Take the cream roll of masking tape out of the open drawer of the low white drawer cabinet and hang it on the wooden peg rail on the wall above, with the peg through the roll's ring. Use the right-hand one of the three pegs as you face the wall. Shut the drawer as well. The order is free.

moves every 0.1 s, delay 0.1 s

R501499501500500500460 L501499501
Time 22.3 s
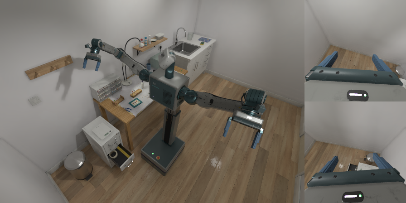C544 R376654506476568431406502534110e415671612 L597641336462563432411495545110e666672413

R499507497501499499460
R496520490503496497460
R492537481504494495460
R488551475504492494460
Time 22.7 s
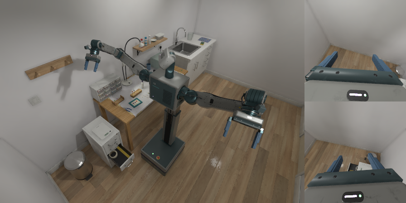C544 R375657504479570432405503532071e415671611 L597641336462563432411495545110e666671413

R487562471504490494468 L500499501
R486567470503490493500
R487569471501490494500
R490568473499490494500
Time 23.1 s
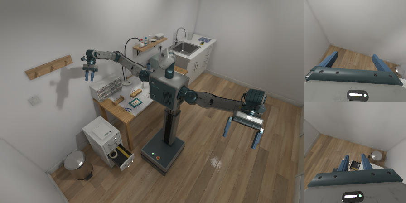C544 R371677495491574433403509523038e409676606 L597641336462563432411495545110e666671413

R492568474497490495500e483550483
R492569475495491495500e490534489
R492570477494493496500e496518495
R493570478492494496500
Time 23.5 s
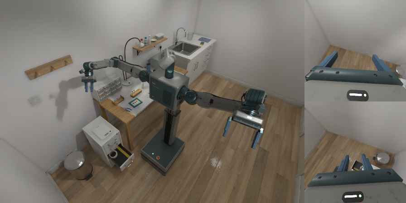C544 R367700486503572430402515511038e404689601 L597641336462563432411495545110e666672412

R494570480491495497500
R495570481489496498500
R494571483488498499500
R495572485487500500500
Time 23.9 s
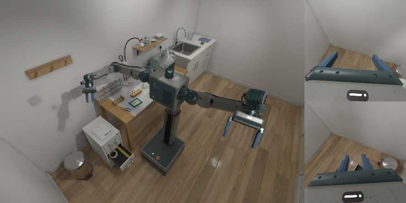C544 R365723478510564424402520504038e403702598 L597641336462563432411495545110e666672413

R496572488487502500500
R496572491487503501500
R497571494487505502500
R497572496487506503500
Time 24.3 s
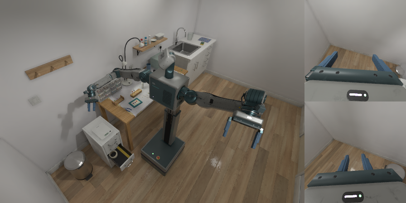C544 R363746474509552415402520502038e407720597 L597641336462563432411495545110e666671413

R498572498487508503500
R498573499488510504500
R499573500489511504500
R500573501490513505500
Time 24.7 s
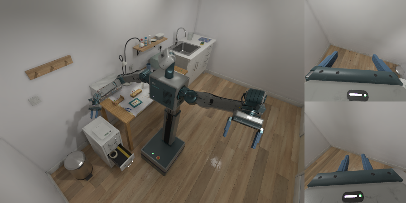C544 R362770473499539408402517508038e416740596 L597641336462563432411495545110e666671413

R502573501491514505500
R504573501493515506500
R507573501495516506500
R510573501497518506500
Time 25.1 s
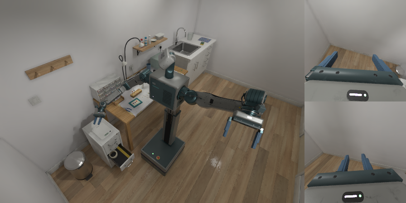C544 R363793473483529406403513521038e430759591 L597641336462563432411495545110e666671413

R514572500499520505500
R518572499501521505500
R521570498504522504500
R524568497506523504500
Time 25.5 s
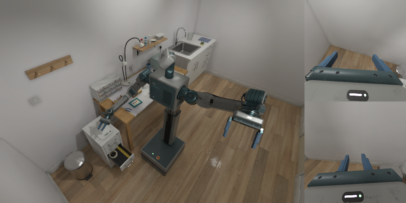C544 R367817472462526411409508541038e446774584 L597641336463563432411495545110e666671413

R526562496509524503500
R528556495510524502500
R528549495512524501500
R529548497513523499500
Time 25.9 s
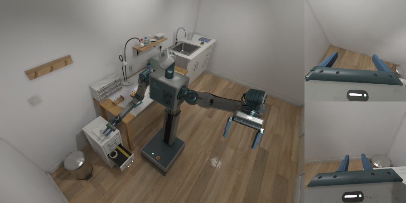C544 R375837471439532427423500564038e464785573 L597641336462563432411495545110e666671413

R530550499515521497500
R532553500516519494500
R534556501517517491500
R535559503518515489500
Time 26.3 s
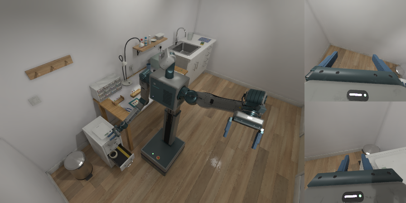C544 R384853470426544449440490579038e479791561 L597641336462563432411495545110e666671413

R533557504516512488500
R529550504514509489500
R521535503510506492500
R512520502
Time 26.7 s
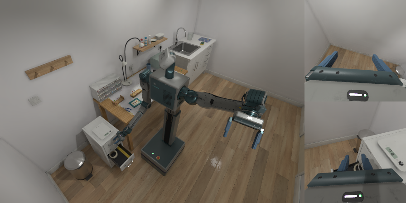C544 R395871471427560468449482584038e485792549 L597641336462563432411495545110e666671413

hold
hold
hold
hold
hold
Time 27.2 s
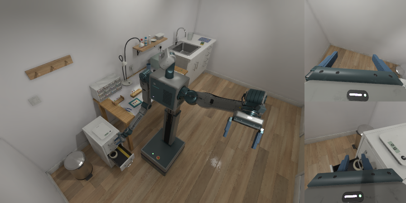C544 R397874471428563472450481584038e486793546 L597641336462563432411495545110e666671413

hold
R499498502
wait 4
R500500501 L500499502
R500503501e500504500 L500502502e499506498
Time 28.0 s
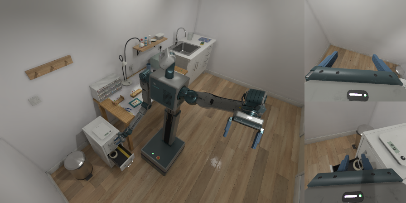C544 R396874471428563472450481584038e486793546 L597641336462563432411495545110e666671413

R500508501e500509500 L500507502e499511498
R500513501e500515500 L499513502e500515499
R500519501e500520500 L500518502e500520500
R500524501e500524500 L500523502e499527497
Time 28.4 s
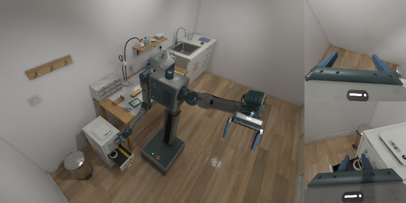C544 R397876471428563472450481584038e486795546 L597644336462563432411495545110e666674412

R500529501e499527499 L500528502e496539490
R500532500e498528497 L500531502e492548482
R500531500e498528498 L499531502e491548482
R500529500e499528499 L499529502e494540488
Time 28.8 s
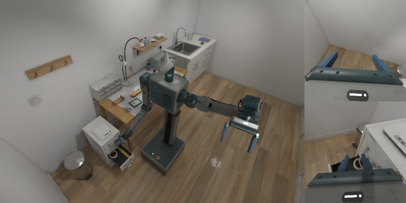C544 R396885471428563472450481584038e486803546 L597652336462563432411495545110e665685410

R500527501e500527500 L500527502e497533495
R500525501e500527501 L500524503e502524503
R500526501e500527500 L500525504e500527500
R500525501e500528500 L500524503e502523504
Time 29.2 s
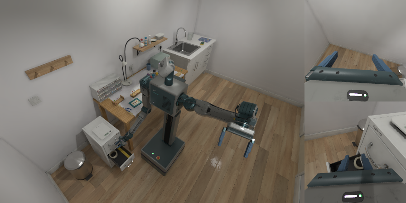C544 R397894471428563472450481584038e486811545 L597662336462563432411495545110e664697407

R500527501e500528500 L500526502e498531497
R500527500e500528500 L500526501e500527501
R500528501e500528500 L500527502e498533496
R500527500e500528500 L500526502e500528500
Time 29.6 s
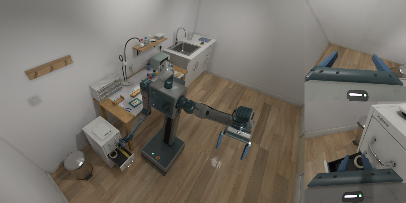C544 R397903471428563472450481584038e486820545 L597671336462563432411495545110e664706407

R500526501e500528500 L500525503e501526501
R500525501e500528501 L499525502e502523504
R500527501e500528500 L499526502e499530498
R500527501e500528500 L500526502e499529498
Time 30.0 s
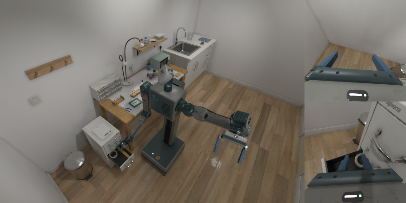C544 R397912471428563472450481584038e486829545 L597680336462563432411495545110e664714407

R500527501e500528500 L500525502e501526502
R500527500e500528500 L500526502e500528500
R500527501e500528500 L500526502e499530497
R500526501e500528500 L500525502e500528500
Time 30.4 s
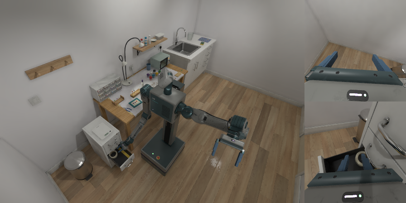C544 R397921471428563472450481584038e486838545 L597688336462563432411495545110e664723407

R500526500e500528500 L499526501e501526501
R500526500e500528501 L500525502e502523504
R500527501e500528500 L500526503e500528500
R500527501e500528500 L500526502e500528500
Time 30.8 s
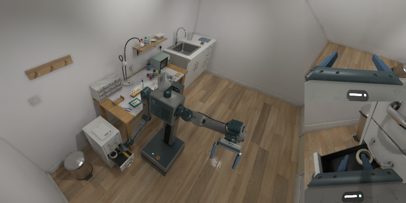C544 R397930471428563472450481584038e486847545 L597697336462563432411495545110e664732407

R500526501e500528501 L500526502e501527501
R500527500e500528500 L500526501e500528500
R500527500e500528500 L500526502e500527501
R500526501e500528501 L500525502e503522505
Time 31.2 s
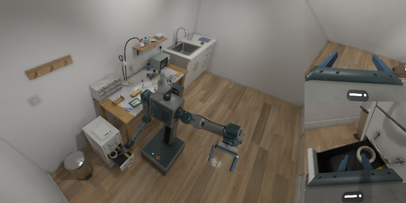C544 R397938471428563472450481584038e486856545 L597706336462563432411495545110e664741408

R500523500e501528502 L499522502e507511515
R500518501e502525503 L500517502e508504519
R500513501e501519502 L500512503e505503513
R500508501 Le502504506
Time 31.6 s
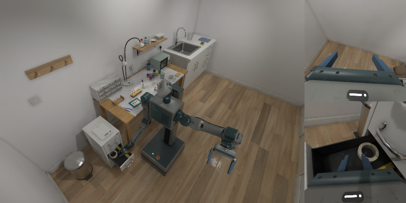C544 R397946471428563472450481584038e486865546 L597714336463563432411495545110e666746411

hold
hold
hold
hold
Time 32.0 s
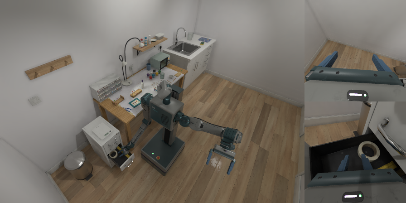C544 R397949471428563472450481584038e486867546 L597716336462563432411495545110e666746413

R490508500
R480517500
R470525499 L499499501
R466528499500499499500
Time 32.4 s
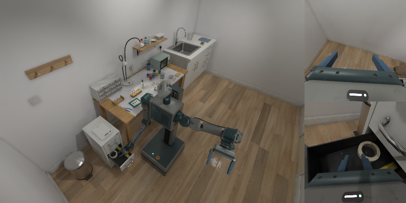C544 R394951471428563472450481584038e484867545 L598716336462563432411495545110e666746413

R469526500
R474522500
R479518501
R481516500
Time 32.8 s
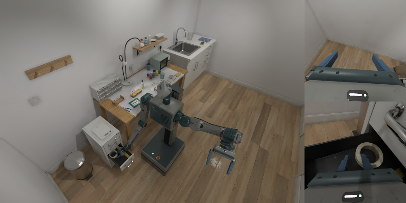C544 R384959471428563471449481584038e472866537 L597716336462563432411495545110e666746413

R482515500
R482514500
R487510500
hold
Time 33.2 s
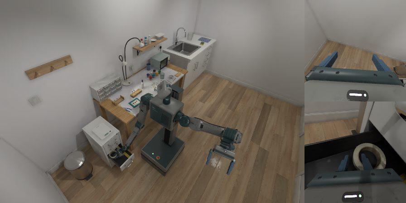C544 R378964471428563471449481584038e463864529 L597716336462563432411495545110e666746413

hold
R500500500500500500462
hold
hold
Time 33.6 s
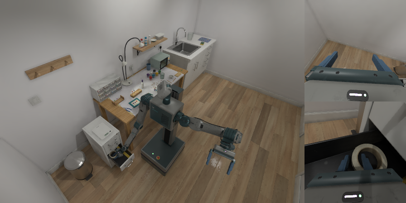C544 R376966471428563471449481584038e460863527 L597716336462563432411495545110e666746413

hold
hold
hold
R502500502
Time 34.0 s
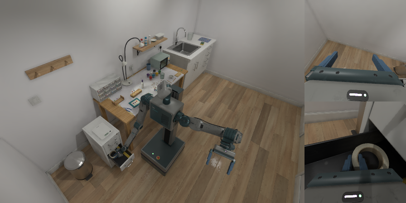C544 R376965470428563471449481584019e460863526 L597716336462563432411495545110e666746413

R508493499
R516484495
R528477487
R538474480
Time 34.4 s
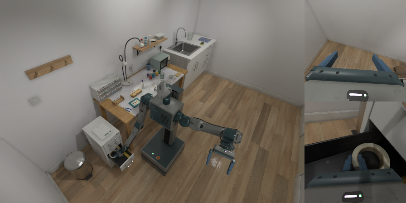C544 R378964470428563471449481584018e463864529 L597716336462563432411495545110e666746413

R545471475
R545467472
R538457475
R530448479
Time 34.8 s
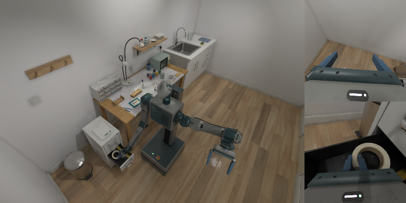C544 R391956463428564471449481584018e478867534 L597716336462563432411495545110e666746413

R522442484
R518442487
R513449490
R510460492
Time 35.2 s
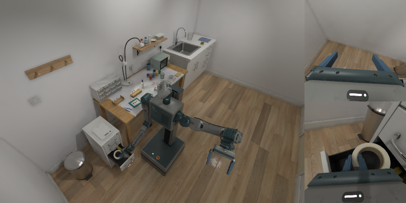C544 R400939457428564471449481584018e490867538 L597716336462563432411495545110e666746413

R505475496
hold
R501495500
hold
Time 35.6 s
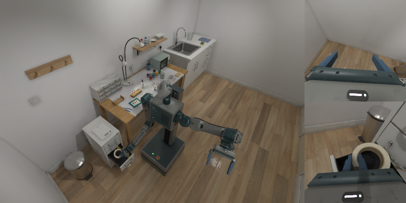C544 R402929454428564471449481584018e495867538 L597716336462563432411495545110e666746413

hold
hold
R492485492500501502500
R483469483499503504500
R473450472499505506500
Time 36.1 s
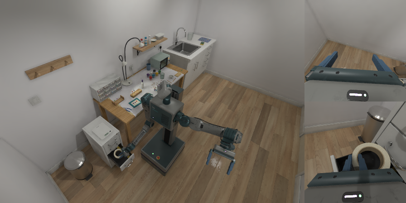C544 R402928454428563471449481584018e495867538 L597716336462563432411495545110e666746413

R468439468499506508500
R466432467498508509500
R465427469498508510500
R466424472498509510500
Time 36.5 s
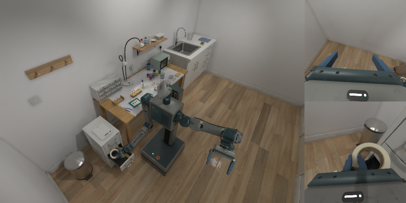C544 R394914446423558474455478587018e491867529 L597716336462563432411495545110e666746413

R466422476498510510500
R467421480497510510500
R467419484497511510500
R468418488497511510500
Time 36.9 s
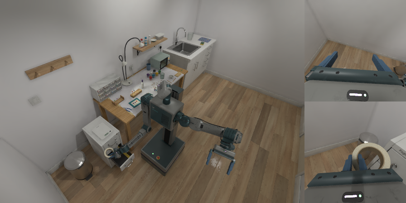C544 R382887436414548482468476592018e485865517 L597716336462563432411495545110e666746413

R469417491496512510500
R470416496496512510500
R471416500496513511500
R471415504496513511500
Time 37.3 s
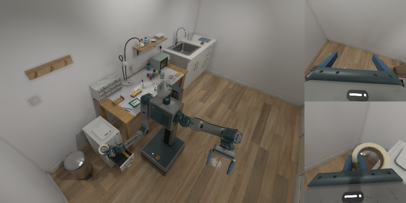C544 R372861432408538492482477596018e477861505 L597716336462563432411495545110e666746413

R472416507496513511500
R472415512495513512500
R472416516495514512500
R472417520495514512500
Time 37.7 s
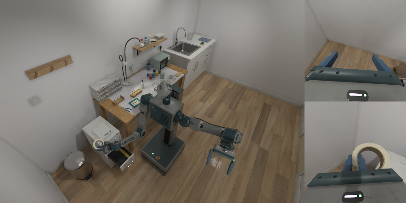C544 R363834433404526504499481598018e468856496 L597716336462563432411495545110e666746413

R471418523495514513500
R470419527496514513500
R469421531496514514500
R468423535497514514500
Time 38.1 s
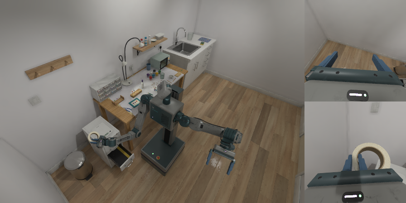C544 R353808440402513518516487598018e455849490 L597716336462563432411495545110e666746413

R466425539498513515500
R465427542499513515500
R463430545499512515500
R462433548501512515500
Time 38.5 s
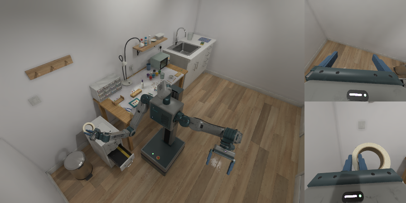C544 R342784451405499532532494594018e439840489 L597716336462563432411495545110e666746413

R461437550502512515500
R461439553503511514500
R461442555504511514500
R462443557505510513500
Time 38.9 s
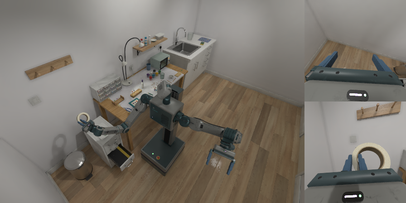C544 R330764466412483544545499589018e423831495 L597716336462563432411495545110e666747413

R463444559505510513500
R465444560505510513500
R468444562505509513500
R471444563506509512500
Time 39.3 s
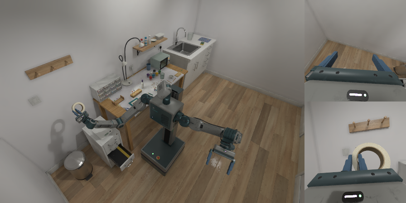C544 R319748482420470552554501584018e409822505 L597716336462563432411495545110e666747413

R474445564506508512500
R477445565506508511500
R479445565506507511500
R481445566507507511500
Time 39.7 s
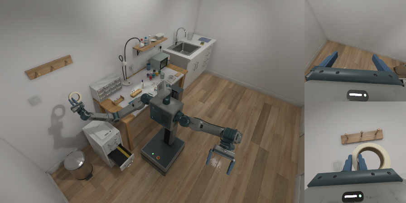C544 R308728504432455557562505578018e398812518 L597716336462563432411495545110e666747413

R483445567507506511500
R485446568507505510500
R487446568508505510500
R488447568509503509500
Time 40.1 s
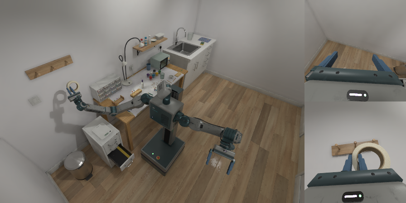C544 R302711525442443558567507574018e391801531 L597716336462563432411495545110e666747413

R489448568510502508500
R488449568512500507500
R488451566512498506500
R488459557512496504500
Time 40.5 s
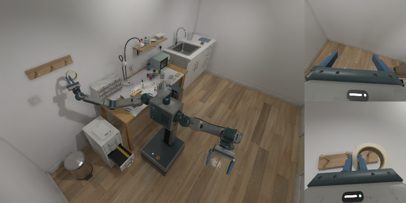C544 R298694547450431553569506573018e387791546 L597716336462563432411495545110e666747413

R489468544511495502500
R492481527
R496490513504497500500
hold
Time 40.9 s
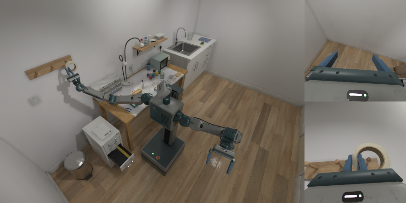C544 R294683563451424542565499576018e387784557 L597716337462563432411495545110e666747413

hold
hold
hold
hold
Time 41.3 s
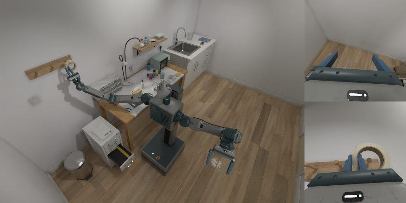C544 R293683563450423540564498577018e387783559 L597716336463563432411495545110e666746413

R502498501
R503497501
hold
hold
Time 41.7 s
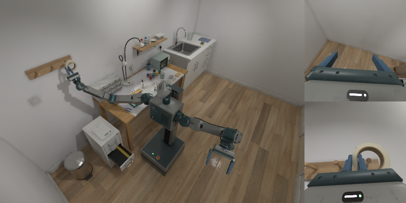C544 R293683563450423540564499577018e387783559 L597716336463563432411495545110e666747413

hold
hold
R492496509
R483494518499499499500
R474495526498499499500
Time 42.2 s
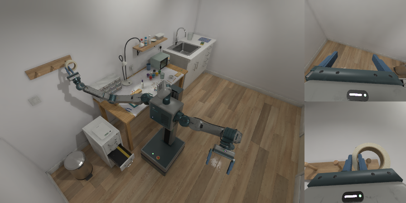C544 R293682564450423540564499577018e387783559 L597716336462563432411495545110e666747413

R471497528
R470500528
R471502526
R476507523
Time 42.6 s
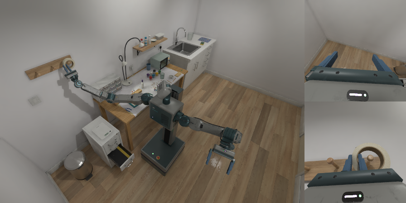C544 R284681572449424541564500577018e385775554 L597716336463563432411495545110e666747413

R482512519
R491517514
R497518510
R501513506
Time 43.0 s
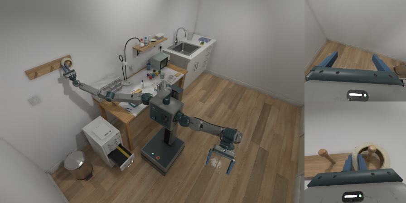C544 R277685579449424541563499577018e385769553 L597716336462563432411495545110e666747413

R502506504
hold
hold
R502500501
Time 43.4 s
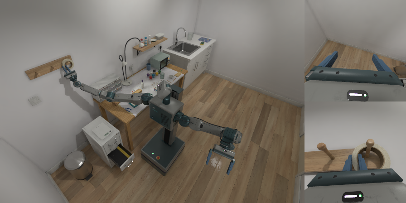C544 R277688580449425541563499577018e385771555 L597716336463563432411495545110e666747413

hold
hold
hold
R502500501499500501516
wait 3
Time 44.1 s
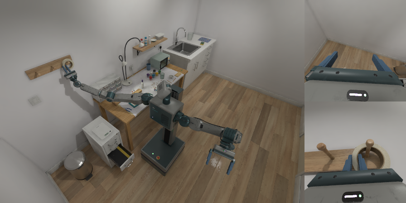C544 R277688580449424541563499577020e385771555 L597716336462563432411495545110e666747413

hold
hold
R505502498
R510509494
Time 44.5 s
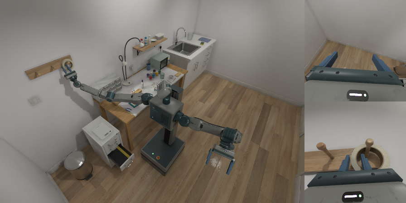C544 R277689580449424541563500577034e385772555 L597716336462563432411495545110e666747413

R516517488
R520522482
R523522474
R524519464
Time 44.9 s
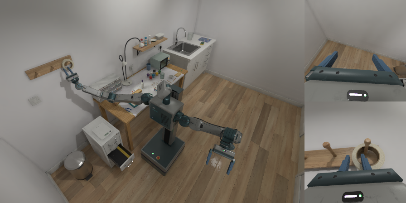C544 R281694576449424541563500577034e387779560 L597716336462563432411495545110e666747413

R523514461
R520510464
R515506474
hold
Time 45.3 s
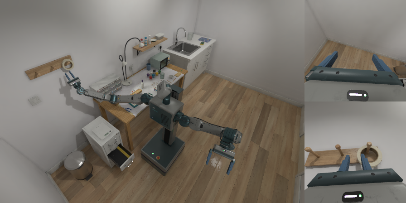C544 R288699564449425541563499577034e389788563 L597716336463563432411495545110e666746413

hold
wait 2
R501499500
hold
hold
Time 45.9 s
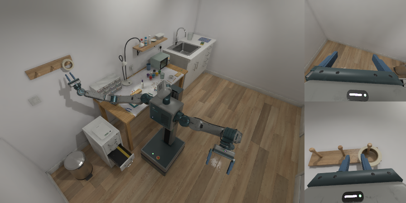C544 R289700562449424541563500577034e390790563 L597716336462563432411495545110e666746413

R504508489496500499466
R507518475492501499500
R509531456488502498500
R511539444485502497500
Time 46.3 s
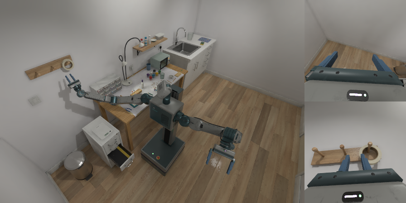C544 R290702559449426544563502577034e390792561 L597716337462563432411495545110e666747413

R513545437484502495500
R516548435483502494500
R518549436484501492500
R520550436484500491500
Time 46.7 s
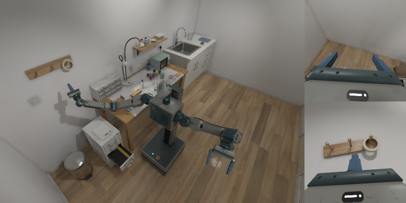C544 R294718538446439558566512574000e390800544 L597716336463563432411495545110e666746413

R522550437485499489500
R524551437486499488500
R526552438487498487500
R527553439487497487500
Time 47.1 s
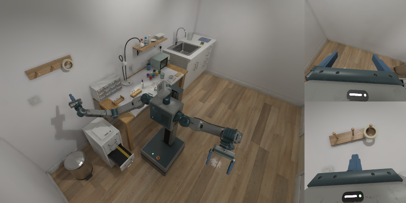C544 R301735517439456566567516573000e395809526 L597716336463563432411495545110e666747413

R528554440488496486500
R530554442489496485500
R532556443490495484500
R534557445491494484500
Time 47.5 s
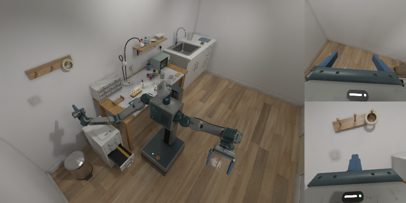C544 R310752497431475568566515573000e403817511 L597716336463563432411495545110e666747413

R535559446492493483500
R535560449493492483500
R536562451494491483500
R537563454494490483500
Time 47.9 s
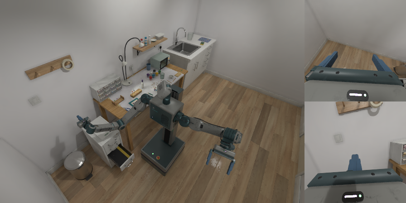C544 R322772479423494563562510578000e414825500 L597716336463563432411495545110e666747413

R539566457495489483500
R540567461495488483500
R540570465496487484500
R540571469496487484500
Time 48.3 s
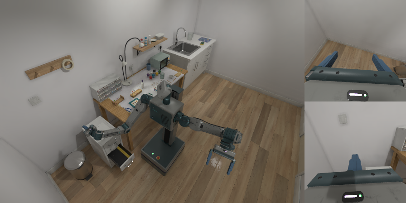C544 R334793465416513553553503584000e427835494 L597716336462563432411495545110e666747413

R540573474497486485500
R540574479497486486500
R540576484496485487500
R540576488496484488500
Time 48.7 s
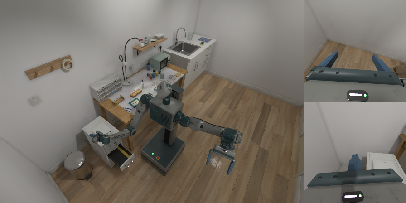C544 R347817456412528539540498592000e442846495 L597716336462563432411495545110e666746413

R540576491496484488500
R541576493496484488500
R542576494496483488500
R543576494496483488500
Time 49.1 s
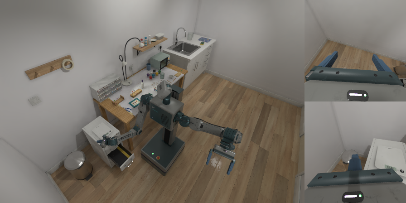C544 R360841453411541521523498597000e458856503 L597716336462563432411495545110e666746413

R544576493496482488500
R546575492496482487500
R547574492496482487500
R549573491496482487500
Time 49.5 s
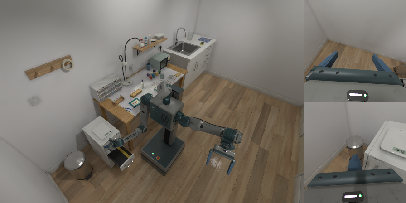C544 R374866450416553502503500600000e474863514 L597716336462563432411495545110e666746413

R550572491495483487500
R551572491495483487500
R552570491494483487500
R553570492494483488500
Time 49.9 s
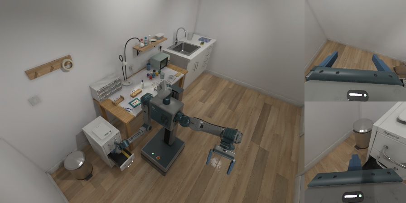C544 R390889447425564484484506599000e487866524 L597716336462563432411495545110e666746413

R554569493493483488500
R555568494493484488500
R557567495492485488500
R557566497492487489500
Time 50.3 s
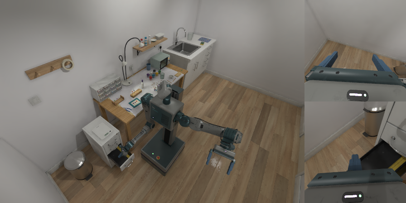C544 R408912444439572467468516593000e497867532 L597716336462563432411495545110e666746413

R557565499492488490500
R555562502492489490500
R548553504493491492500
R538542505494494494500
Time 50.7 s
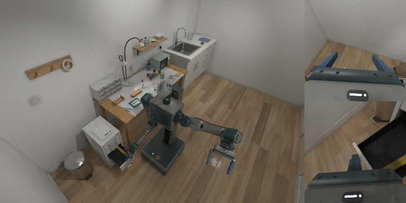C544 R426933444452575453459528587000e504866538 L597716336462563432411495545110e666746413

R524526504496496496500
hold
hold
hold
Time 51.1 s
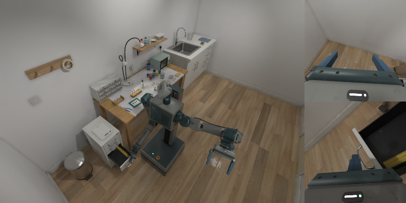C544 R434942445458574448456533583000e507866540 L597716336462563432411495545110e666746413

hold
hold
R500499500
hold
R499500499
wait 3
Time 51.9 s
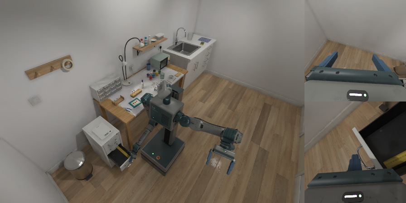C544 R434942445458575448456533583000e506866540 L597716336462563432411495545110e666746413

hold
R498513503
R495525506
R487528513500501501500
R477520520501503502500
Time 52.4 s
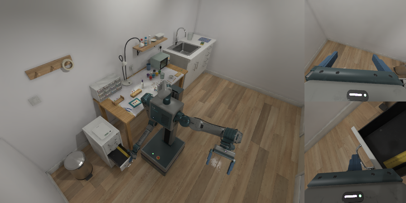C544 R433945445458575448456533583000e505866540 L597716336462563432411495545110e666746413

R470510526503508504500
R465503529505513507500
R463502531507517509500
R462501532508519510500
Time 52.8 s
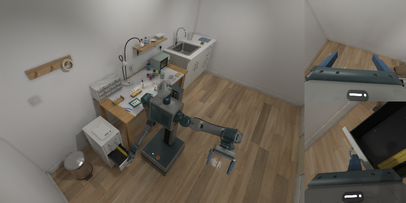C544 R425950452452574453461530587000e499867541 L597716336462563432411495545110e666746413

R462499532508520510500
R463498532508520510500
R464498531507520511500
R464498530507519511500
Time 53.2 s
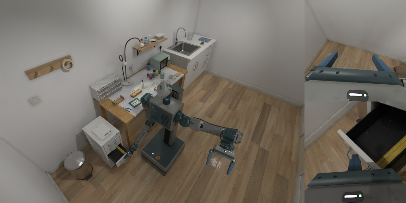C544 R413951462436572471477518596000e496867540 L597716336462563432411495545110e666746413

R464498530507519511500
R464498530508519510500
R463498531508520510500 L500498502
R463498531508519510500
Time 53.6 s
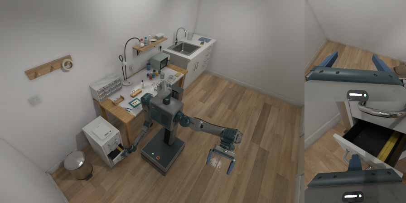C544 R402951471424565492497509600000e490867537 L597716336462563432411495545110e666746413

R462499533507517509500
R462499533505513507500
R465499530503508504500
R471499526502504502500
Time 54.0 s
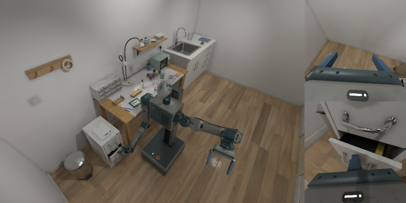C544 R389951481418556512516501599000e480867532 L597716336462563432411495545110e666746413

R478499520
R483499516
R489499510
hold
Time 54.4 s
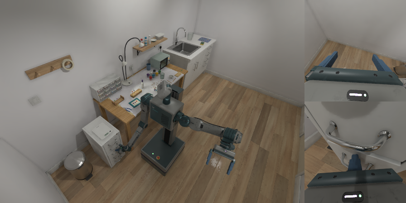C544 R381951488418555516519500598000e474867534 L597716336462563432411495545110e666746413

hold
hold
hold
R498499501
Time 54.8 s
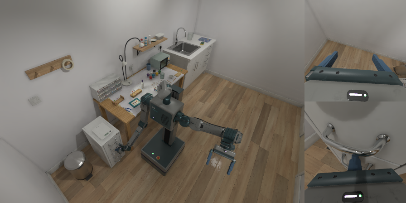C544 R380950489418555516519500598000e474867534 L597716336462563432411495545110e666746413

R503497499
R512492494
R524486487500500500540
R537482480499500500540
R542478478500500500540
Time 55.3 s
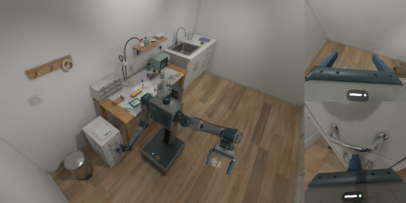C544 R384948487418555516519500598000e476867535 L597716336462563432411495545110e666746413

R544478477500500500540
R539479479500500500532
R532483483
R522487488
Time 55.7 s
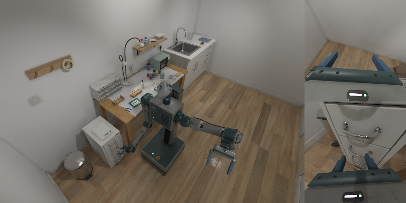C544 R398941480418555516519500598060e489867534 L597716336462563432411495545110e666746413

R513493494
hold
hold
hold
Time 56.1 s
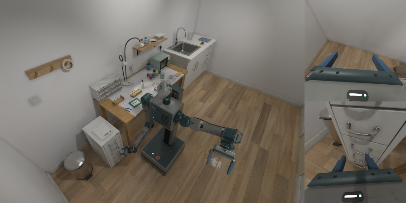C544 R402939477418555516519500598060e494867533 L597716336462563432411495545110e666746413

hold
hold
hold
hold
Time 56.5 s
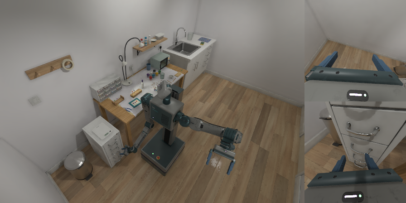C544 R402939477418555516519500598060e494867533 L597716336462563432411495545110e666746413

hold
hold
hold
hold
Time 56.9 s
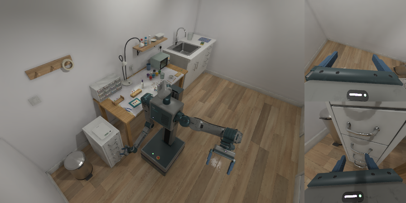C544 R402939477418555516519500598060e494867533 L597716336462563432411495545110e666746413

done
